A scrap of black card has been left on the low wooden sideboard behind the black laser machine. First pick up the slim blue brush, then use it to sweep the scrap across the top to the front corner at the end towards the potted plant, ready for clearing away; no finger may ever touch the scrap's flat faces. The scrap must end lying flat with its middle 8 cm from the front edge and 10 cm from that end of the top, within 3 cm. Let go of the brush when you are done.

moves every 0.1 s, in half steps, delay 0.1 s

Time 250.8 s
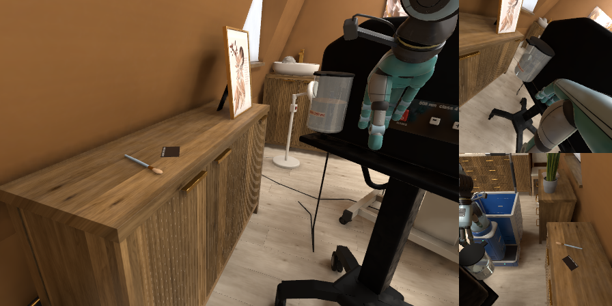C522 R573531374500600500536500593114t518487647i525624648m505625649r485625645l467623622e599442245

hold
Rm500498500
Ri497500500m500477498r500488501l500497501
Ri495500500m500448482r500451492l502474508
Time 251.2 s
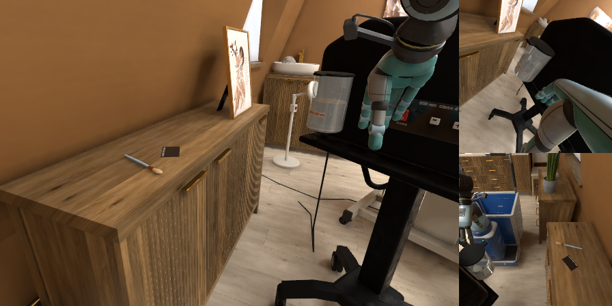C522 R573531374500600500536500593114t518487647i524624648m505618649r485622645l467622623e599442245

Ri494500499m502436454r502430465l507437495
Rm503454449r503441437l509429462
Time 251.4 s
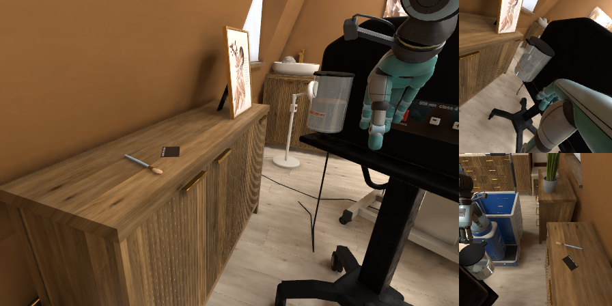C522 R573531374500600500536500593099t518487647i521623648m504584639r485590642l468606629e599442245

Rm502481464r503473445l506454446
Rl502487457
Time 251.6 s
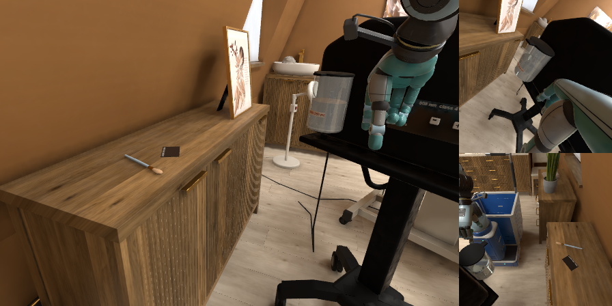C522 R573531374500600500536500593081t518487647i519619649m507553597r488547587l475545591e599442245

Rm500499493l500500484
Ri499501500m500500495r500500498l500501493
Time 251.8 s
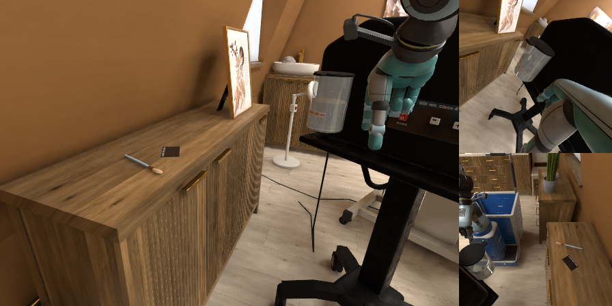C522 R573531374500600500536500593081t518487647i519619649m507552592r488548580l474545575e599442245

R482504506t500503501i499498500
R456508512500502500500t500507501i500494500
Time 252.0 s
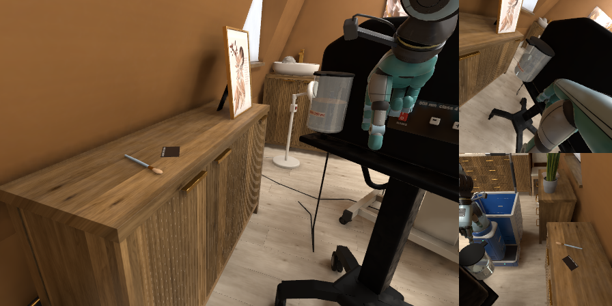C522 R572531374500600500536500593080t518488647i518619649m507552589r488548579l474546572e599442246

R423516523500506500500t500510501i500491500
R396522532500508500500t500511500i500490499
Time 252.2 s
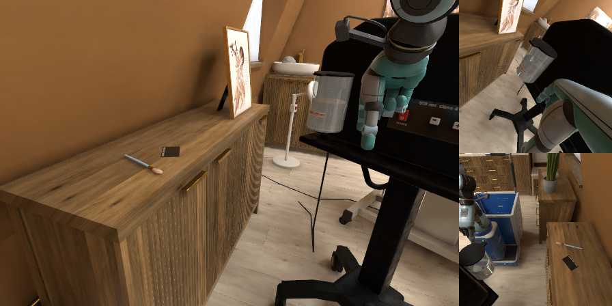C522 R567532376500600500538500593070t518494648i518612650m507552589r488548579l474546571e600441251

R378526538500508500500t500510500i500490500
R370528540500508500500t500510500i500490498
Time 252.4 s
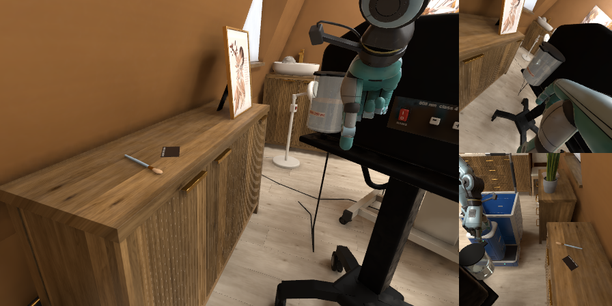C522 R557535379500600500540500592060t518501648i518606649m507552589r488547579l474546571e598439260

R368528540500508500500t500510499i500490492
R366528541501508502500t500510495i500490486
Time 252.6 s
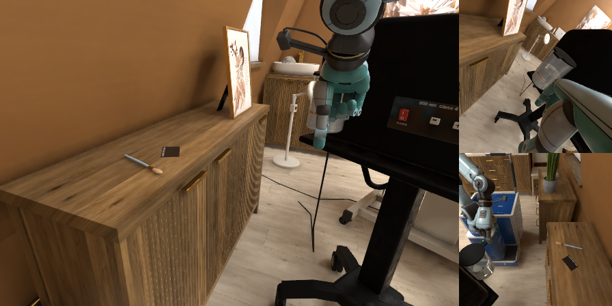C522 R546537382501600500542499591050t518507648i518598646m507552589r488547579l474546571e594438270

R366528541499508503500t500511488i501491483
R368528540499508503500t501511483i502491488
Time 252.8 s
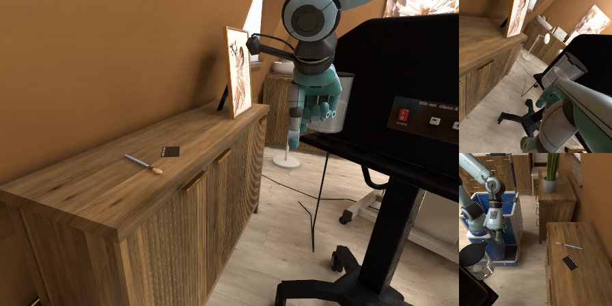C522 R534539386501600500545499589039t518515643i518591635m507552589r488547579l474546571e587438279

R368528540499508503500t501509485i502491495
R368528540501508502500t501508491i501490499
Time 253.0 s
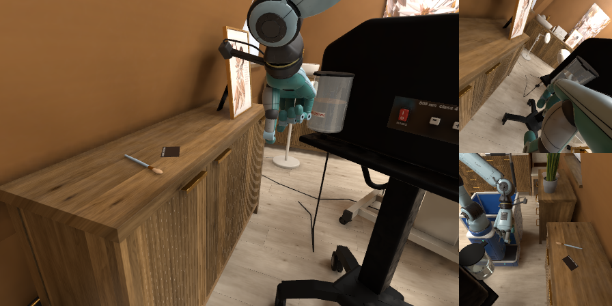C522 R523542389501600500547500588029t519522631i520585630m507552589r488547579l474546571e580439287

R368528540501508502500t501509497i501495500
R368528540501508502500t501509499i501495500
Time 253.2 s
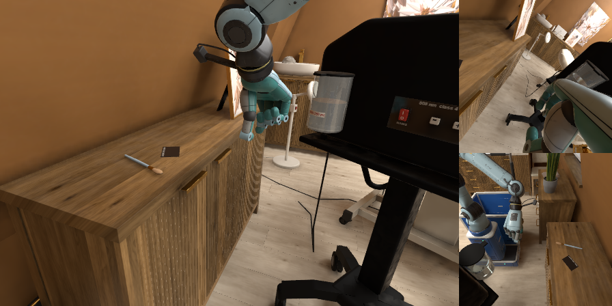C522 R512544393501600500549500587022t520527628i520580630m507552589r488547579l474546571e571441295

R368528540501508502500i500497500
R368528540500508500500t500501500
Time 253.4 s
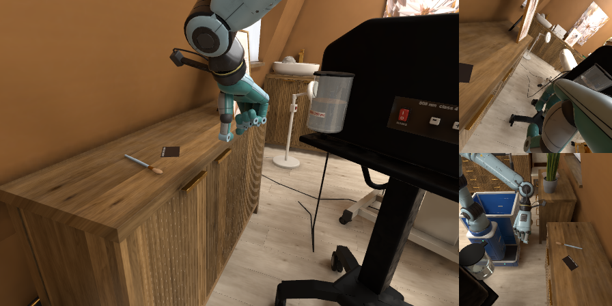C522 R501546396501600500551499586015t520532628i521578630m507552589r488547579l474546571e562444301

R368528540498508501500t500501500
R368528540499508503500t500502500
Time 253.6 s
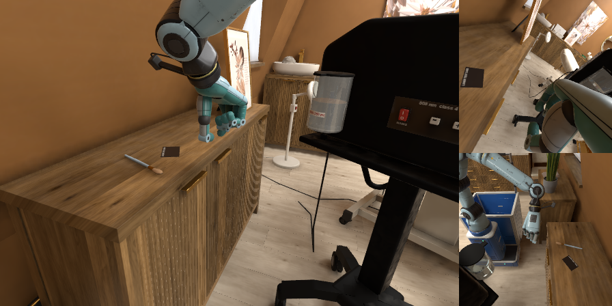C522 R489549399501600500554500584015t520532628i521578630m507552589r488547579l474546571e553448308

R368528540501508502500t500502499i501496499m500500499r500500499l501501499
R368530540501508502500t500501500i500499500m501500500l501500500
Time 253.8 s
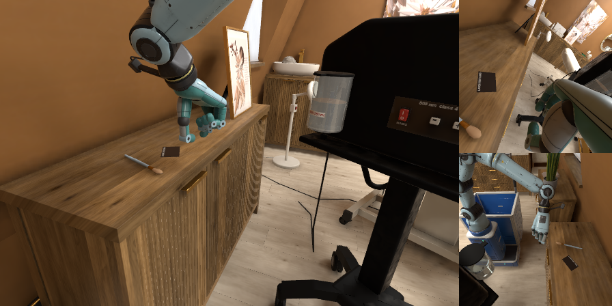C522 R478551403501600500556500583013t520534628i521577630m507552588r488548579l474546571e544452313

R369534539501508502500m501500500
R372542539501506502500m500500501
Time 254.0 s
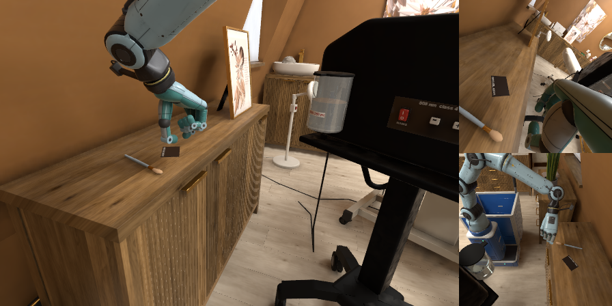C522 R467553406501600500558500582012t520534628i521576630m508552588r488548578l475546571e534458318

R380556537501506502500i500501500
R389570533501506502500
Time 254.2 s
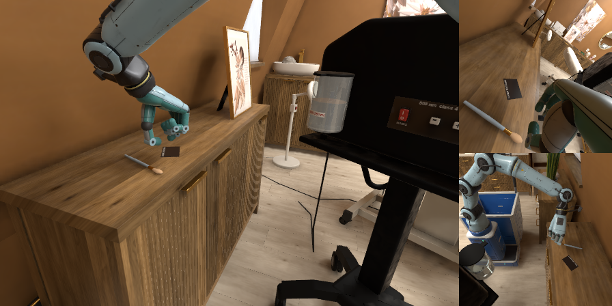C522 R456557410501600500559500581013t520534628i521577630m508552589r488548578l475546571e525465323

R411576527501506502500
R435568520501504502500
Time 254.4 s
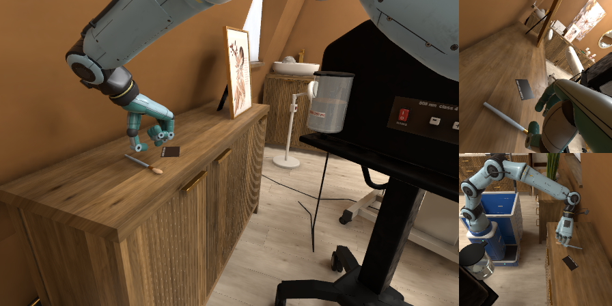C522 R448564412501600500561500579013t520534628i521577630m507552589r488547578l475546571e517473327

R462548511
R481526504501502502500
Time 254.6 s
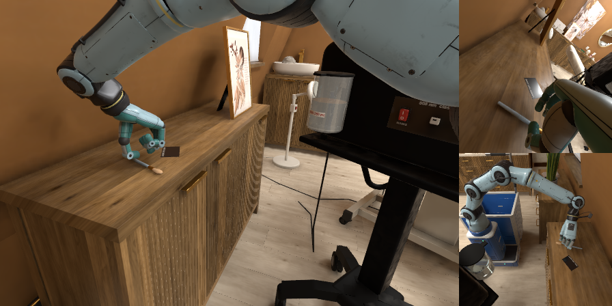C522 R444569413501600500562500579013t520534628i521577630m507552589r488547578l475546571e513478329

hold
hold
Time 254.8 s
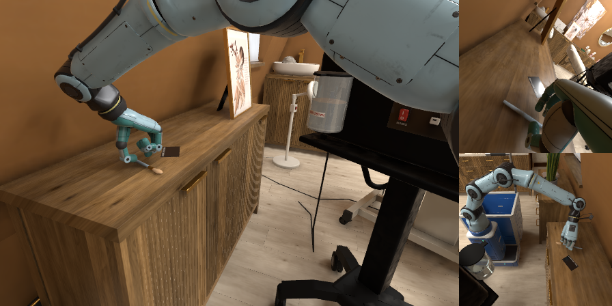C522 R443570414501600500562500578013t520534628i521577630m507552589r488547578l475546571e513479329

hold
hold
R500502500
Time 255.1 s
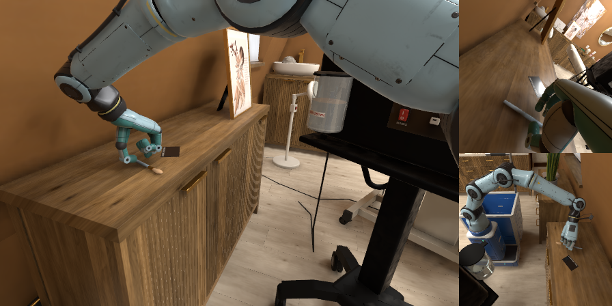C522 R443570414500600500562500578013t520534628i521577630m507552589r488547578l475546571e513479329

R500506500500498500500
R500512500
R500514500500496500500
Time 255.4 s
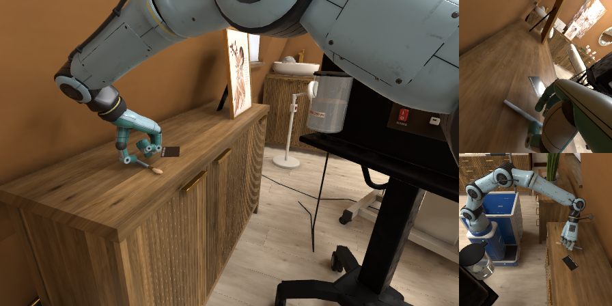C522 R443571414500600500562500579013t520534628i521577630m507552589r488547578l475546571e512479329

R500514500
R500514500
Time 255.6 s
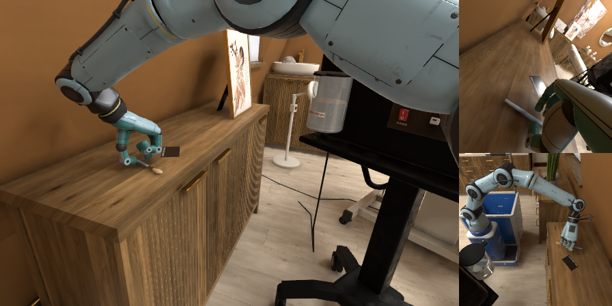C522 R443572414500600500561500579013t520534628i521577630m507552589r488547578l475546571e512479329

R502514499
R502514499
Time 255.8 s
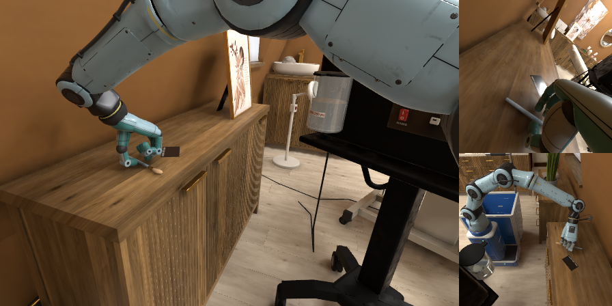C522 R443573414500600500561500580013t520534628i521577630m507552589r488547578l475546571e512479329

R502510499
R500508500
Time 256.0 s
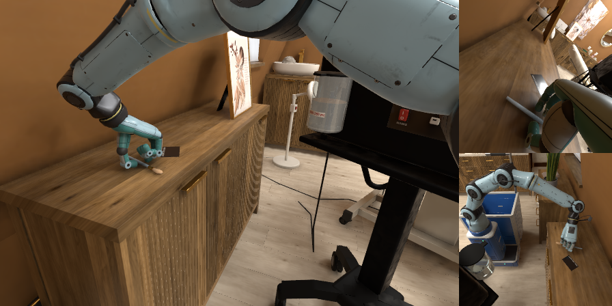C522 R443575414500600500561500580013t520534628i521577629m507552589r488548578l475546571e512480329

R500508500
R500510500
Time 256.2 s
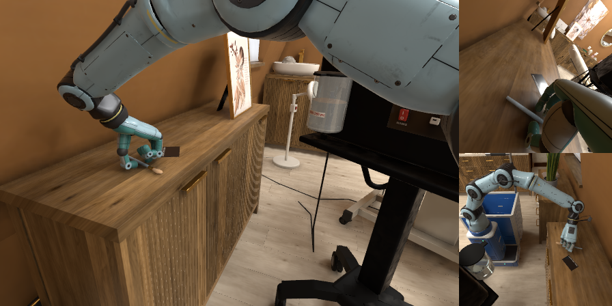C522 R443575414500600500561500580013t520534628i521577629m507552589r488547578l475546571e512480329

R500512500
R500500500
hold
Ri499501502
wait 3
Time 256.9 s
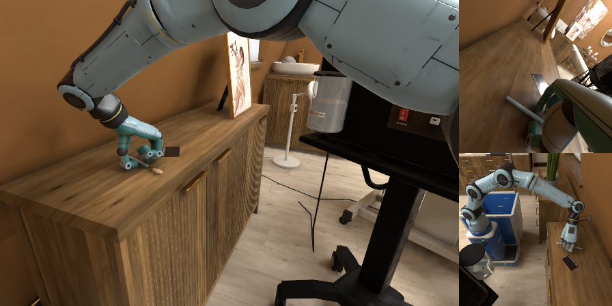C522 R443575414500600500561500580013t520534628i521577630m507552589r488547578l475546571e512480329

Rt501501500i500500501
Rt500505500i500496500
Rt500505500i500495500
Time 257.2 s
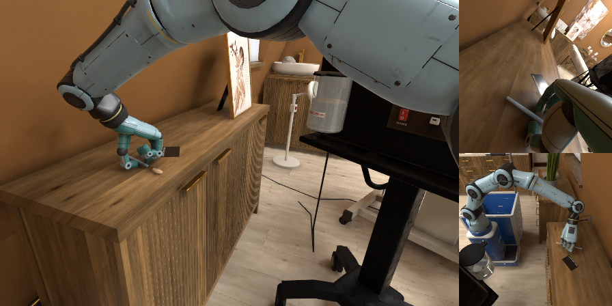C522 R443575414500600500561500580011t521536628i521576630m507552589r488547578l475546571e512480329

Ri501495500
Ri500495500
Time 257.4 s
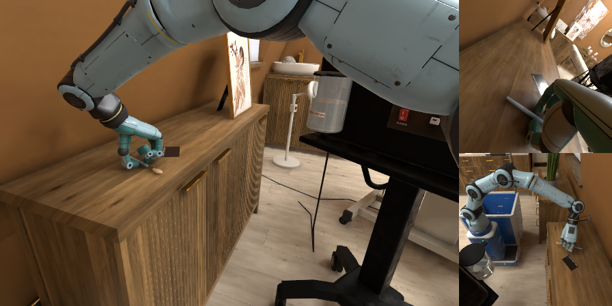C522 R443575414500600500561500580006t520539628i521573629m507552589r488547578l475546571e512480330

Rt500501500i500495500
Rt500501500i500495500
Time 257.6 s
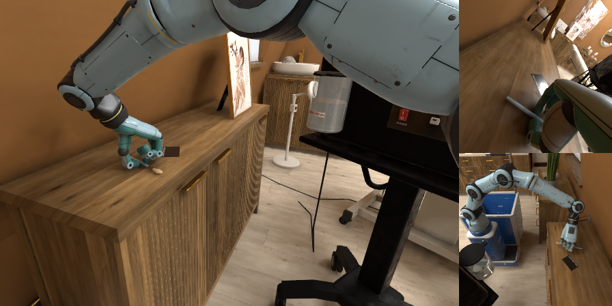C522 R443575414500600500561500580004t520539628i522570629m507552589r488548578l475546571e512480330

Rt500503500i500496500
Rt500504500i500496501
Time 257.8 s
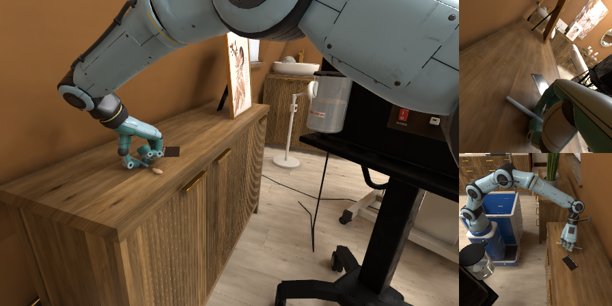C522 R443575414500600500561500580001t521540628i522567629m507552589r488547578l475546571e512480330

R500502500t500504500i500496501
R500504500t500500499i500499499m500500499
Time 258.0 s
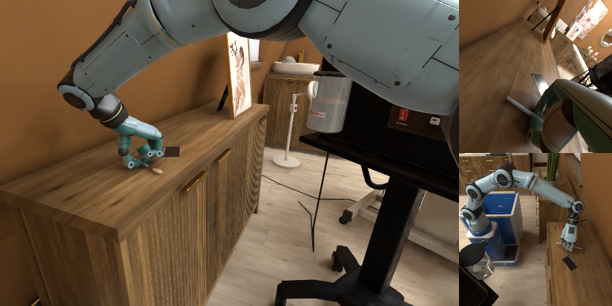C522 R443574414500600500561500580000t520542629i522566630m508552589r488547578l475546571e512480330

Rt501502498i501498498m500500497r500501498l500501498
R499508498t501503498i501497498m500500496r500500496l501500497
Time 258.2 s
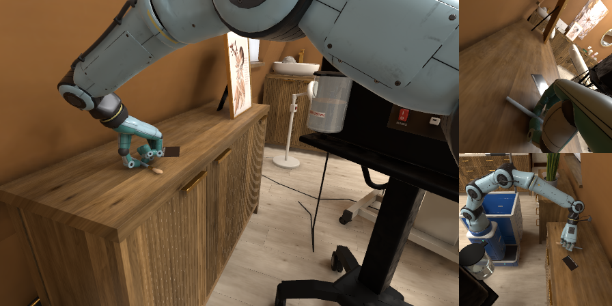C522 R443575414500600500561500580000t520541628i522566629m508552587r488548578l475546571e512480330

Rt501504498m500500496l501500497
Rt500504499m500500496r500500496l501500497
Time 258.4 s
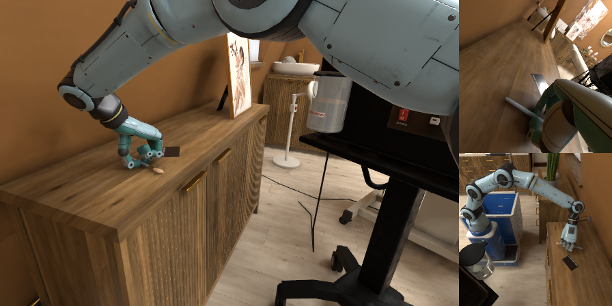C522 R443575414500600500561500580000t521542627i523566629m508552585r488548575l475546568e512480330

Rm500500496r500500497l501500497
R500506500t500503499m500500496r500500497l500500497
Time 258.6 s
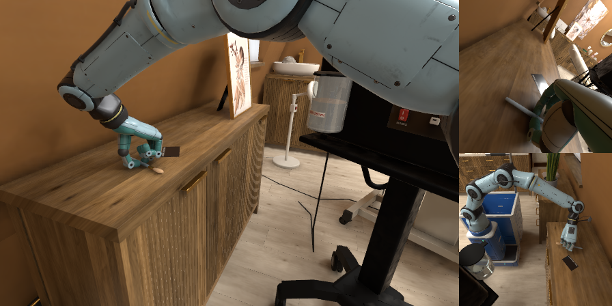C522 R443575414500600500561500580000t521542627i523566629m508552582r488548573l475547566e512480330

Rm500500496r500501497l500501497
hold
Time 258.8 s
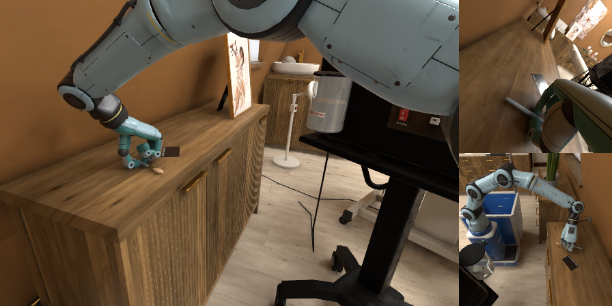C522 R443575414500600500561500580000t521542627i523566629m508552580r489548571l475547565e512480330

Rm500501497r500501498l500501498
hold
Rr499501498l500501499
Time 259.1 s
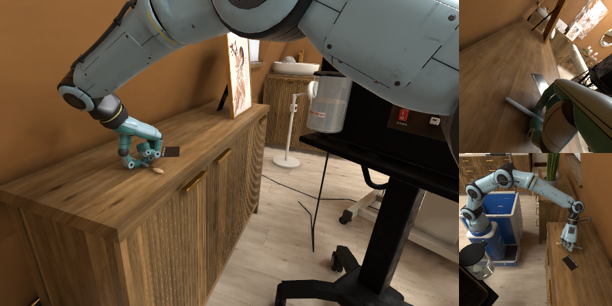C522 R443575414500600500561500580000t521542627i523566629m508553577r489548569l475548563e512480330

hold
R502502499t501505498i501495498r499502499
R505494497t501507497i501493497l500501499
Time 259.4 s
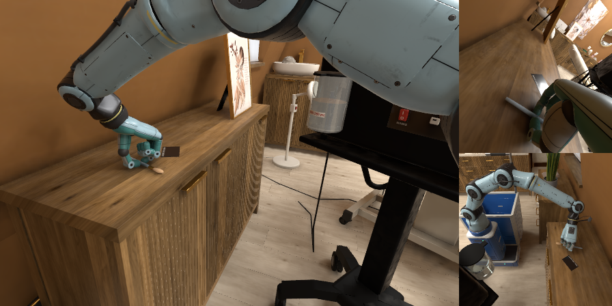C522 R443575414500600500561500580000t521542627i523566629m508553577r488549568l474549562e512480330

R509482499t501508497m500500499r500502499
R515466505502498503500i501493497r500501498l500501499
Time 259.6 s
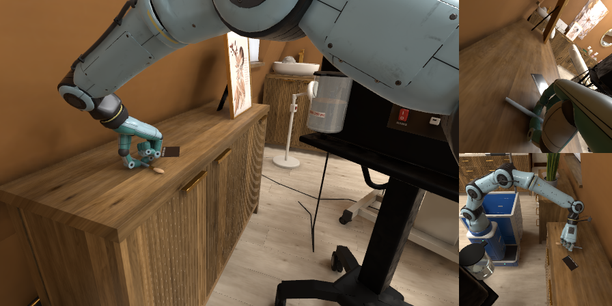C522 R443574413500600500561500580000t521543627i522566629m508553576r488550568l474549562e513479329

R513452522508496509500m500501498
R508446553516492519500i501492496
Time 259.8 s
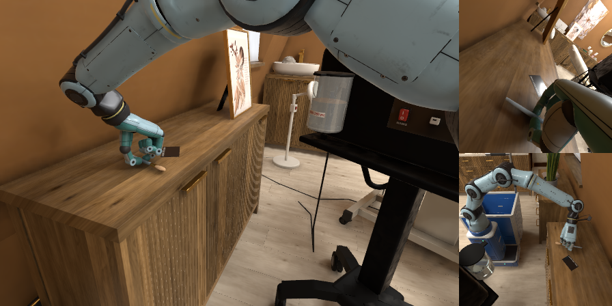C522 R444572414499600501560500580000t521543628i523566629m508553576r488551567l474550561e513478329

R500448582523488526500
R493454605527486533500
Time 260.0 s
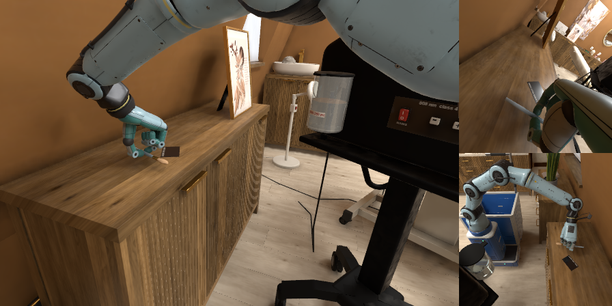C522 R444566421492599507557499582000t520543628i522566629m508554575r488551567l474550561e518474329

R484464614530484538500
R482474618530484538500
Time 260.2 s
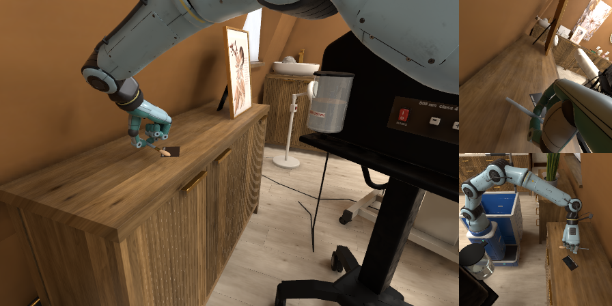C522 R443563431481597514554498584000t520543628i522566629m508554574r488551567l474550561e521473331

R482486611526486536500
R488498593521490527500
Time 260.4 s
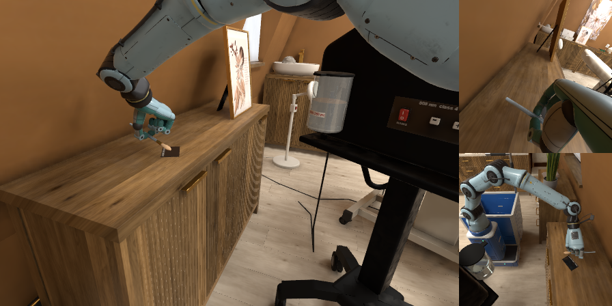C522 R441561441471593520550497586000t520543628i522565629m508554574r488551567l474550561e524474334

R493508567514494520500
R496508537
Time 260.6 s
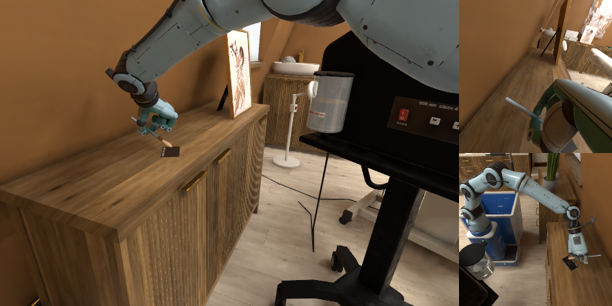C522 R440562448465591524548496587000t520543628i522566629m508554574r488551567l474550561e524476336

hold
hold
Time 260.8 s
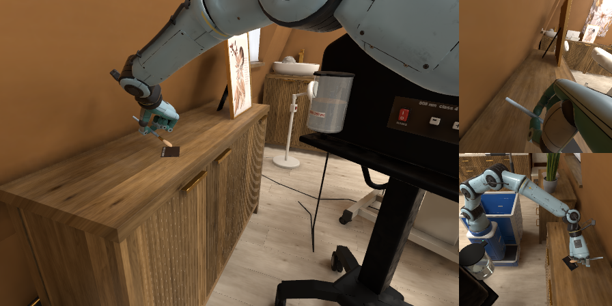C522 R439562450463589525548496588000t520543628i522566629m508554574r488551567l474550561e525476337

hold
R500510500
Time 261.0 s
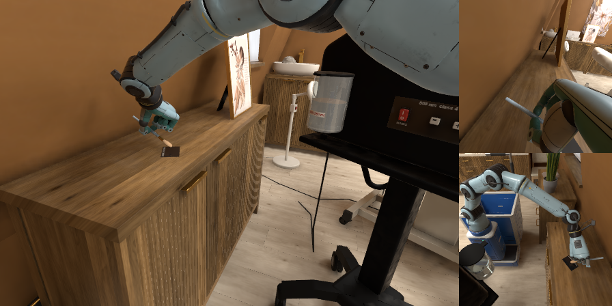C522 R439562450462589525548496587000t520543628i522566629m508554574r488551567l474550561e525476337

R500518500
R500526500
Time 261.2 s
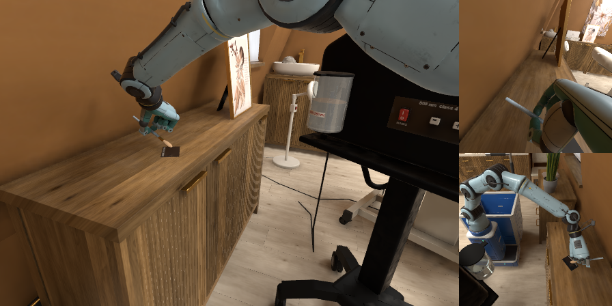C522 R439563450462589525548496587000t520543628i522566629m508554574r488551567l474550561e524477338

R499524498
R498516489
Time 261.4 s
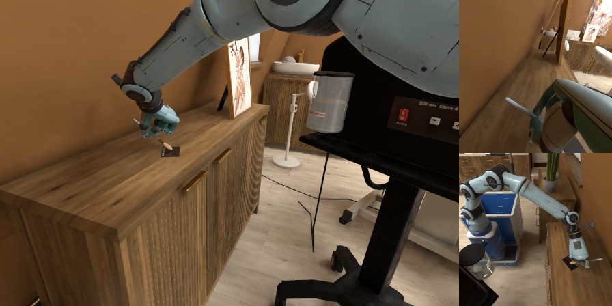C522 R439565450462589525548496587000t520543628i522566629m508554574r488551567l474550561e524478338

R496508477501500502500
R492502458
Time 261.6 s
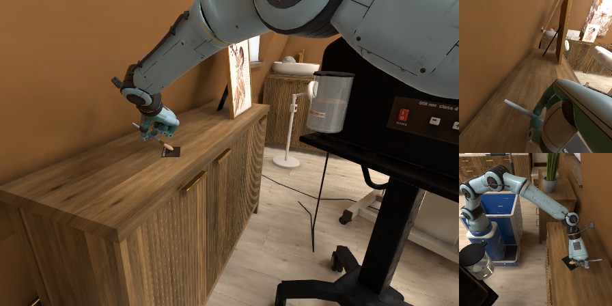C522 R439566448462589525548496587000t520543628i522565629m508554574r488551567l474550561e524478337

R487500443
R485500428
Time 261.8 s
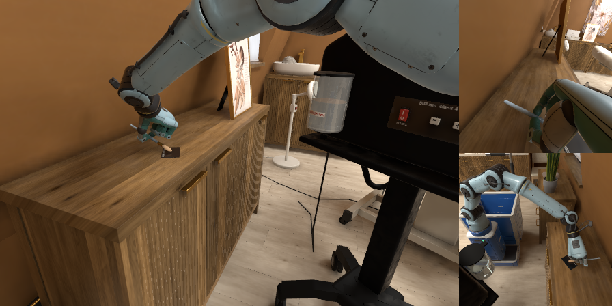C522 R438567444462589526548496587000t520543628i522565629m508554574r488551567l474550561e524477335

R482500415
R482502411
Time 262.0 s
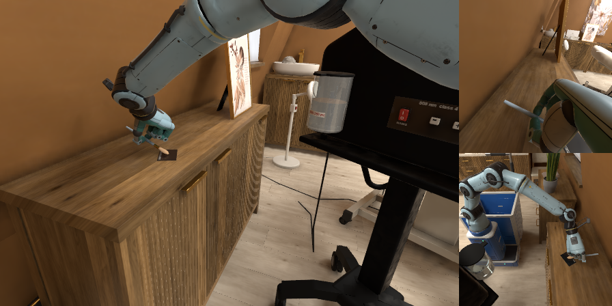C522 R437567437462589526548495587000t520543628i522565629m508554574r488551567l474550561e524475331

R481502409501500502500
R481500409
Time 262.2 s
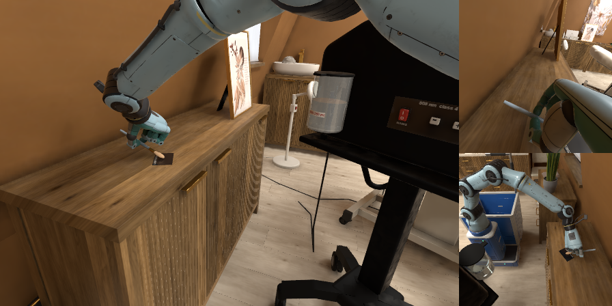C522 R435567430461588526548495587000t520543628i522565629m508554574r488551567l474550561e524473327

R480502407
R481500409
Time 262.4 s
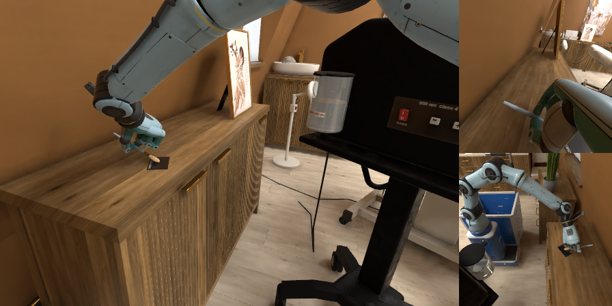C522 R433567422461588527548495587000t520543628i522565629m508554574r488551567l474550561e524471323

R479502410
R479500410
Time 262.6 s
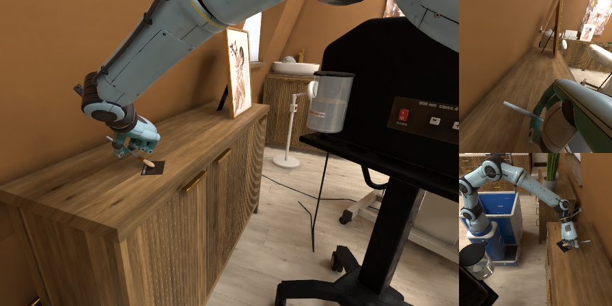C522 R431567414461588527548495587000t520543628i522565629m508554574r488551567l474550561e524470319

R481502409499500503500
R480500407
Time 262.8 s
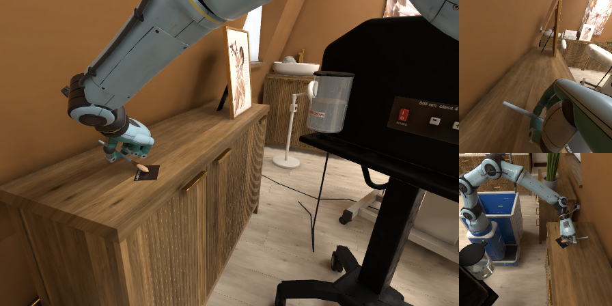C522 R430567407461588527549495587000t520543628i522565629m508554574r488551567l474550561e524469315

R481500409
R482502415
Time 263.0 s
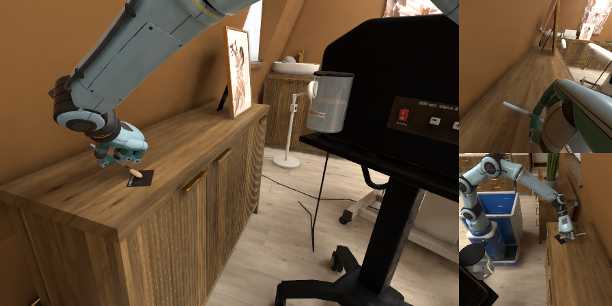C522 R428567399460588527549496587000t520543628i522565629m508554574r488551567l474550561e524468311

R484500426
R486502441500498500500
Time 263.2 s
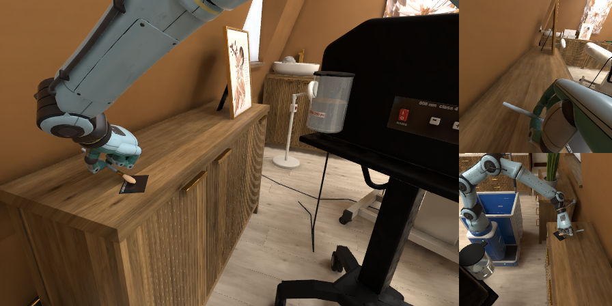C522 R426567392460588527549496587000t520543628i522565629m508554574r488551567l474550561e524468308

R489502455
R494500474
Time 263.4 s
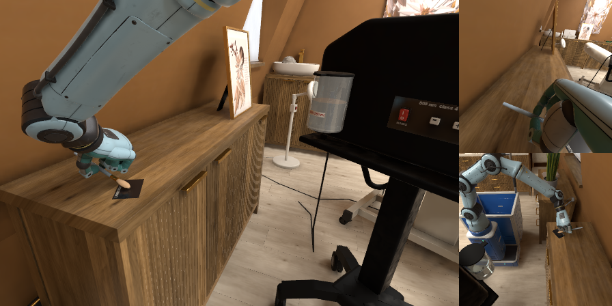C522 R425567388460587527548495588000t520543628i522565629m508554574r488551567l474550561e524467306

hold
R500500496
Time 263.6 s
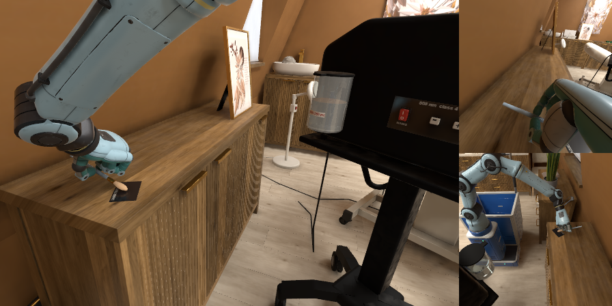C522 R425567386460588527548495588000t520543628i522565629m508554574r488551567l474550561e524467305

hold
hold
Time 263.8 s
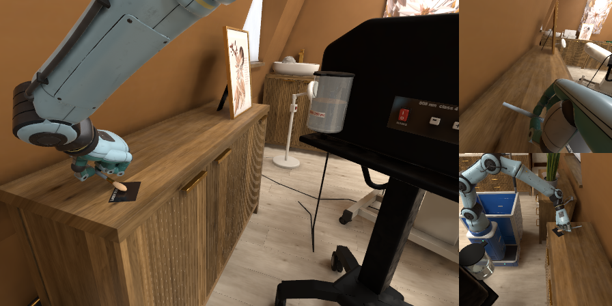C522 R425567386460588527548495588000t520543628i522565629m508554574r488551567l474550561e524467305

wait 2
R500496500
R501480502
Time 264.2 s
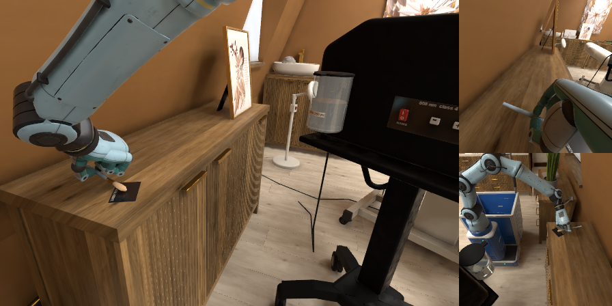C522 R425567386460588526548496588000t520543628i522565629m508554574r488551567l474550561e524467305

R505464509499502498500
R524470537491506489500
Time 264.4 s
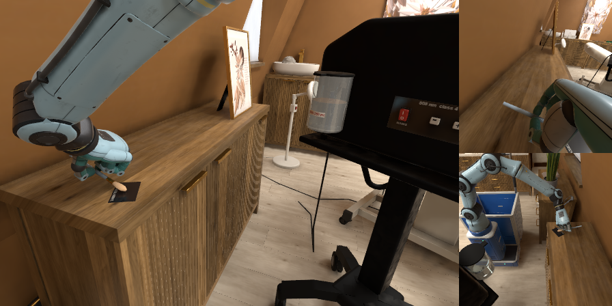C522 R425566386460588526548496588000t520543628i522565629m508554574r488551567l474550561e525466305

R544488567483512475500
R560506592476516468500
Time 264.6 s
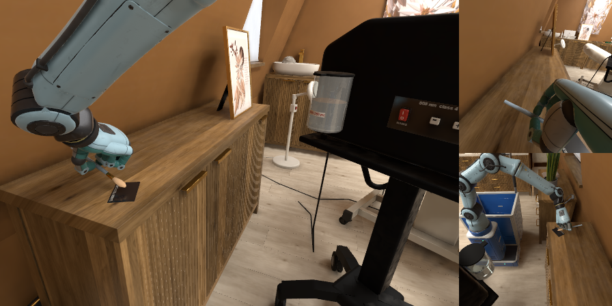C522 R427563389463589525549496587000t520543628i522565629m508554574r488551567l474550561e525466308

R565516601472516465500
R563526602472516465500
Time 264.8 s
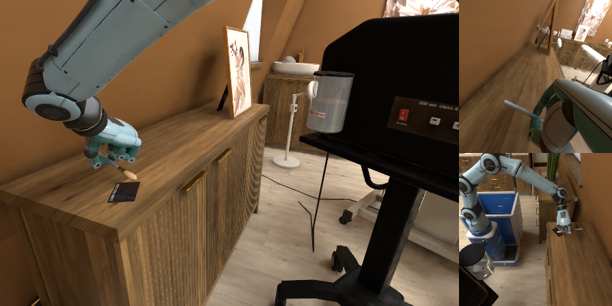C522 R433564397473594520553497585000t520543628i522565629m508554574r488551567l474550561e523467314

R557536596474516469500
R538544575479512477500
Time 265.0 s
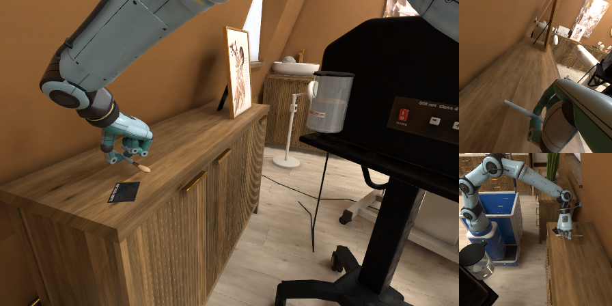C522 R439566405484598513557499582000t520543628i522565629m508554574r488551567l474550561e520471320

R518546550486508485500
R504540526
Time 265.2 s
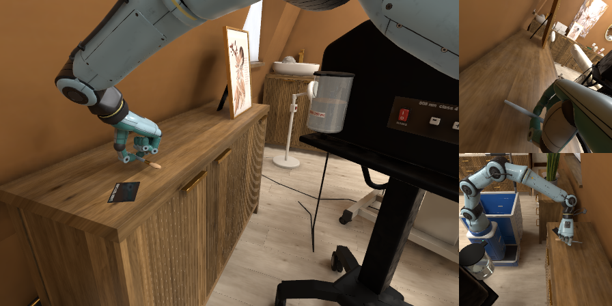C522 R443570411490599507560500580000t520543628i522565629m508554574r488551567l474550561e517475325

R498532513
hold
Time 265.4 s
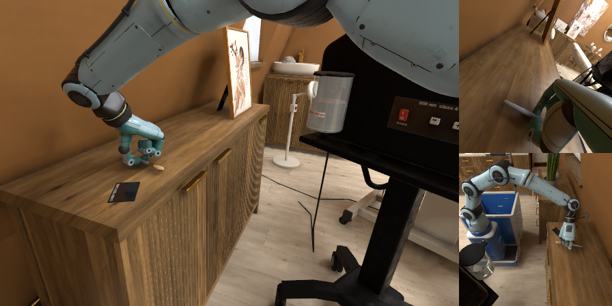C522 R443574413493600505561500580000t520543628i522565629m508554574r488551567l474550561e516477327

R498508501
hold
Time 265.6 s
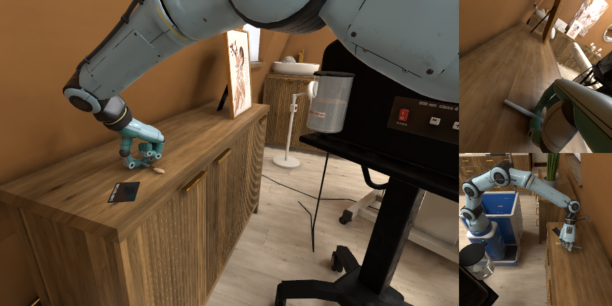C522 R443575414493600505561500580000t520543628i522565629m508554574r488551567l474550561e516478327

hold
R500500500
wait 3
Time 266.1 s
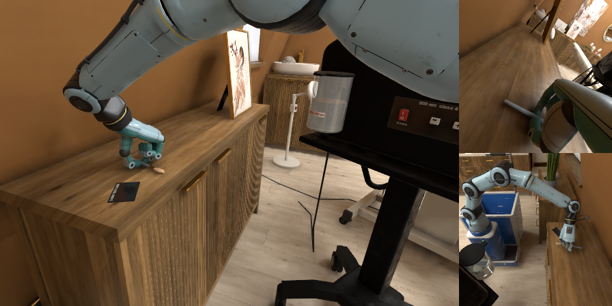C522 R443575414493600506561500580000t520543628i522565629m508554574r488551567l474550561e516478327

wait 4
Rt501505498i501494497
Rt500502499i500498499
Rt500499500i500501500
hold
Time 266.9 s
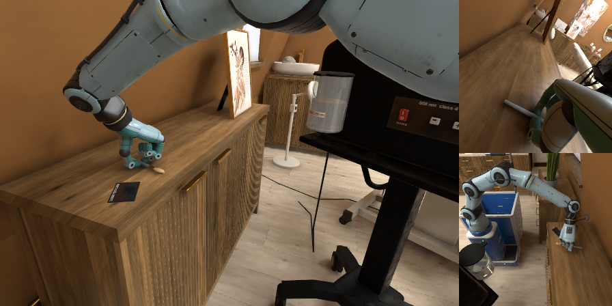C522 R443575414493600506561500580000t520542628i522566629m508554574r488551567l474550561e516478327

Rt500499500i500501500
Rt500499500i500501500
Rt500496500i499504500
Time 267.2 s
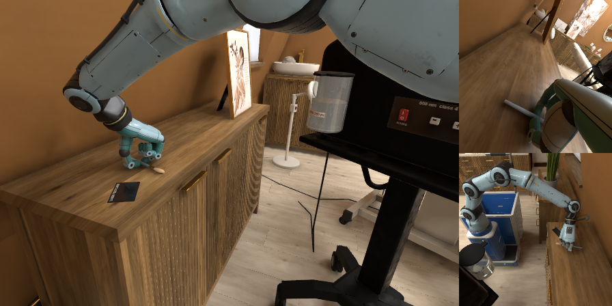C522 R443575414493600506561500580002t520541628i522567629m508554574r488551567l474550561e516478327

Rt500491502i498510500m500499504r500498503l500499502
Rt500488502i498513500m500499507r500499505l501497504
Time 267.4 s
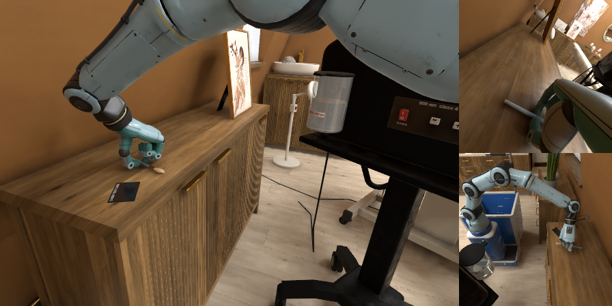C522 R443575414493600506561500580007t520538628i521571629m508554575r488550567l474550561e516478327

Rt500489502i498512500m500499507r500499504l500499503
Rt500492500i499504500m500500507r500499507l501498506
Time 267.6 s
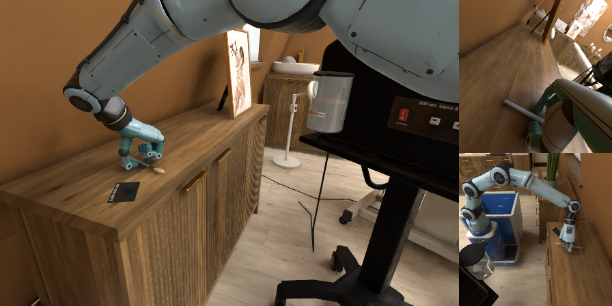C522 R443575414493600506561500580017t520531628i520580629m508553581r488549571l474548564e516478327

Ri500498500m500499506
Rm500499505r500499506l501499504
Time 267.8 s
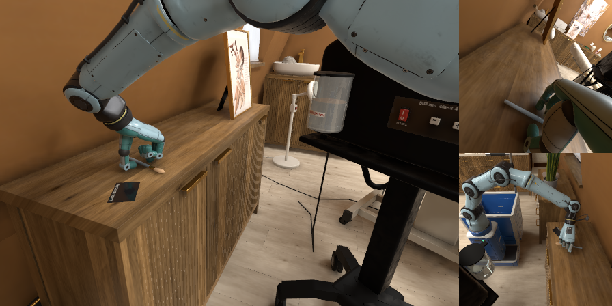C522 R443575414493600505561500580021t520528628i520580629m508552585r488548575l474547568e516478327

Ri500499500m500500504l501500503
Rt500504500i500499500
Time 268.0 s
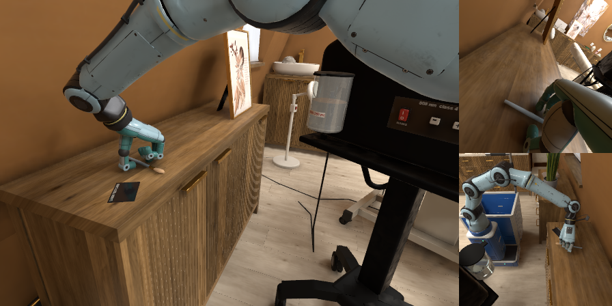C522 R443575414493600506561500580020t520527628i521579629m508552587r488548578l475547570e516478327

hold
Rt500504500
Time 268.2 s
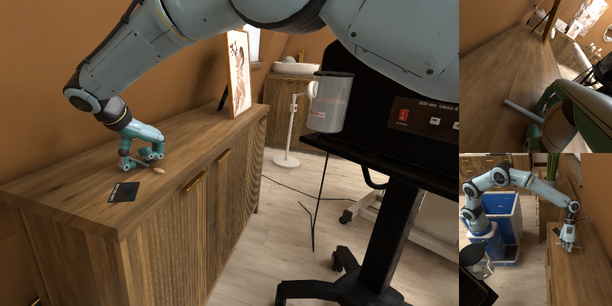C522 R443575414493600506561500580017t520530628i521578629m508552589r488548578l475547571e516478327

Rt500501500i500499500
Rt500503499i501496499m500500498r500500498l500500498
Rt500506498i501493498m500500496r500500496l500500497
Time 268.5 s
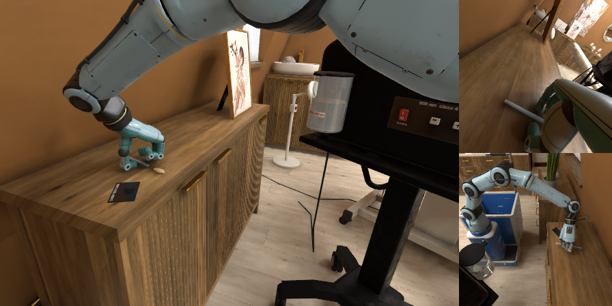C522 R443575414493600506561500580016t520532628i521578629m508552589r488548578l475547571e516478327

R502498499t500508497i501492497l501500497
R503488498t500500501i499503501m500500502r500500502l500500502
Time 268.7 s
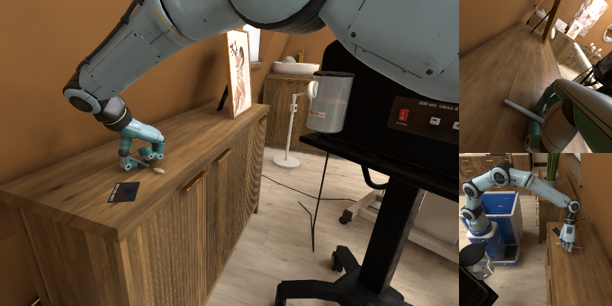C522 R443575414493600506561500580010t520535626i521573628m508552586r488548576l475547569e516478327

R510474497m500500503r500500503l500500502
R521452492l500500502
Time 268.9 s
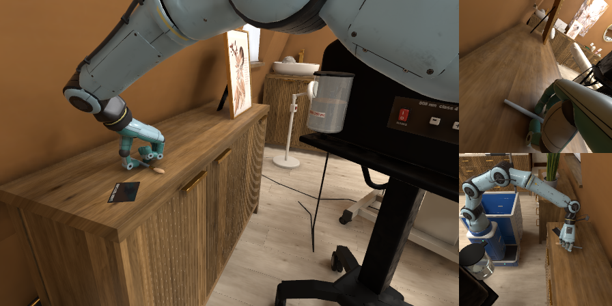C522 R443574414493600506561500580009t520537627i521574628m508552587r488548577l475546569e516477327

R537432487r500500501
R553418480
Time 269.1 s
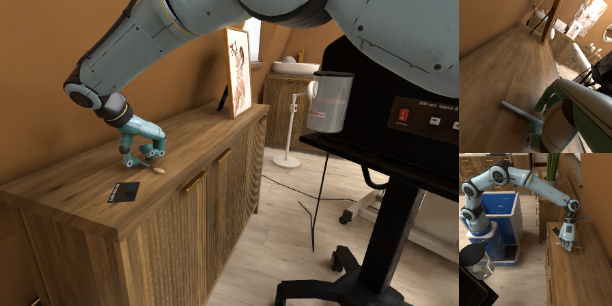C522 R445570413493600506561500580013t520534628i521577629m508552588r488548578l474547570e519473325

R566414474
R573414470
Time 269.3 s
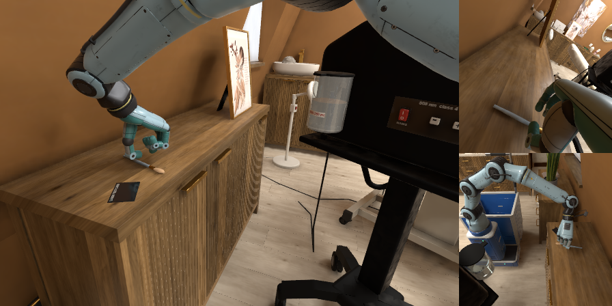C522 R449563411492600506561500580013t520534628i521577629m508552588r488548578l475546570e525468322

R572418473
R563428476
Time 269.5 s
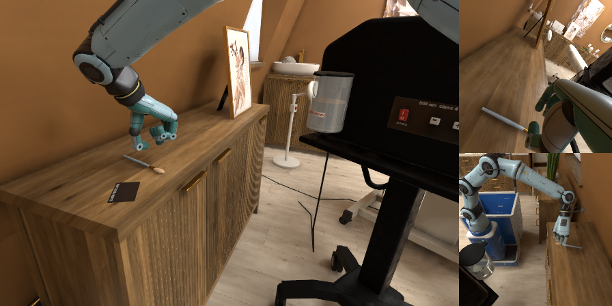C522 R455556409492600506560500580013t520534628i521577629m508552588r488548578l475546570e531462319

R550446482
R531466489
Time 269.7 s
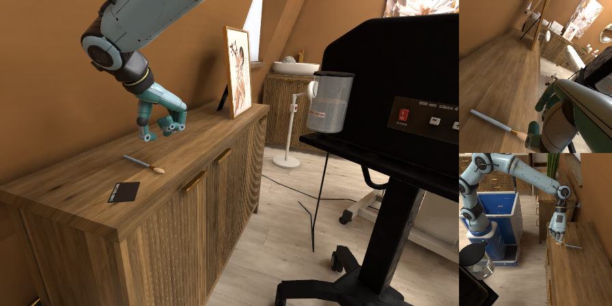C522 R461550407492599506561500580013t520534628i521577629m508552588r488548578l475546570e535458316

hold
hold
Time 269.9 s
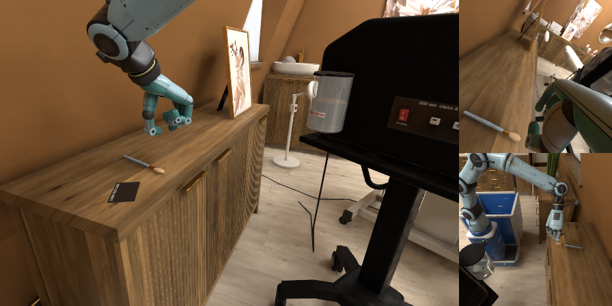C522 R463547406492600506560500580013t520534628i521577629m508552588r488548578l475546570e537457315

hold
hold
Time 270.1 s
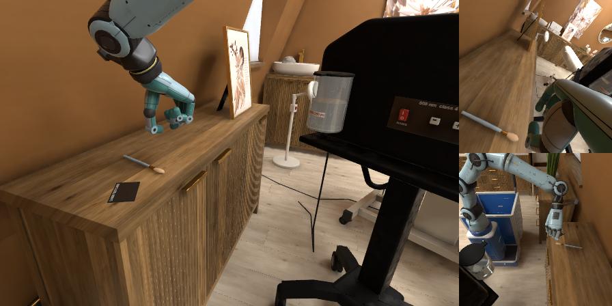C522 R464547406492600506561500580013t520534628i521577629m508552588r488548578l475546570e537457315

hold
hold
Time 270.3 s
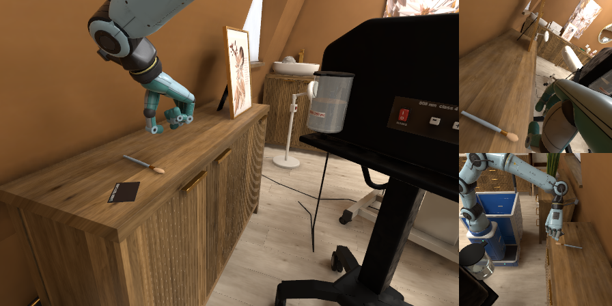C522 R464547406493600506561500580013t520534628i521577629m508552588r488548578l475546570e537457315

hold
hold
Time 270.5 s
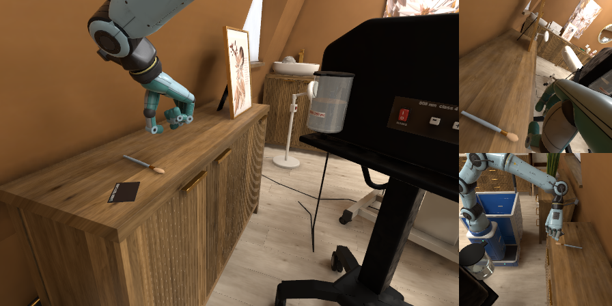C522 R464547406493600506561500580013t520534628i521577629m508552588r488548578l475546570e537457315

hold
hold
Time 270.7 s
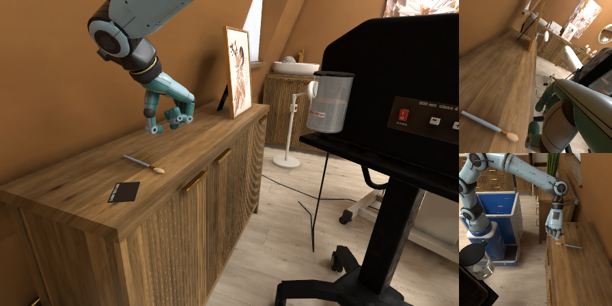C522 R464547406493600506561500580013t520534628i521577629m508552588r488548578l475546570e537457315

done
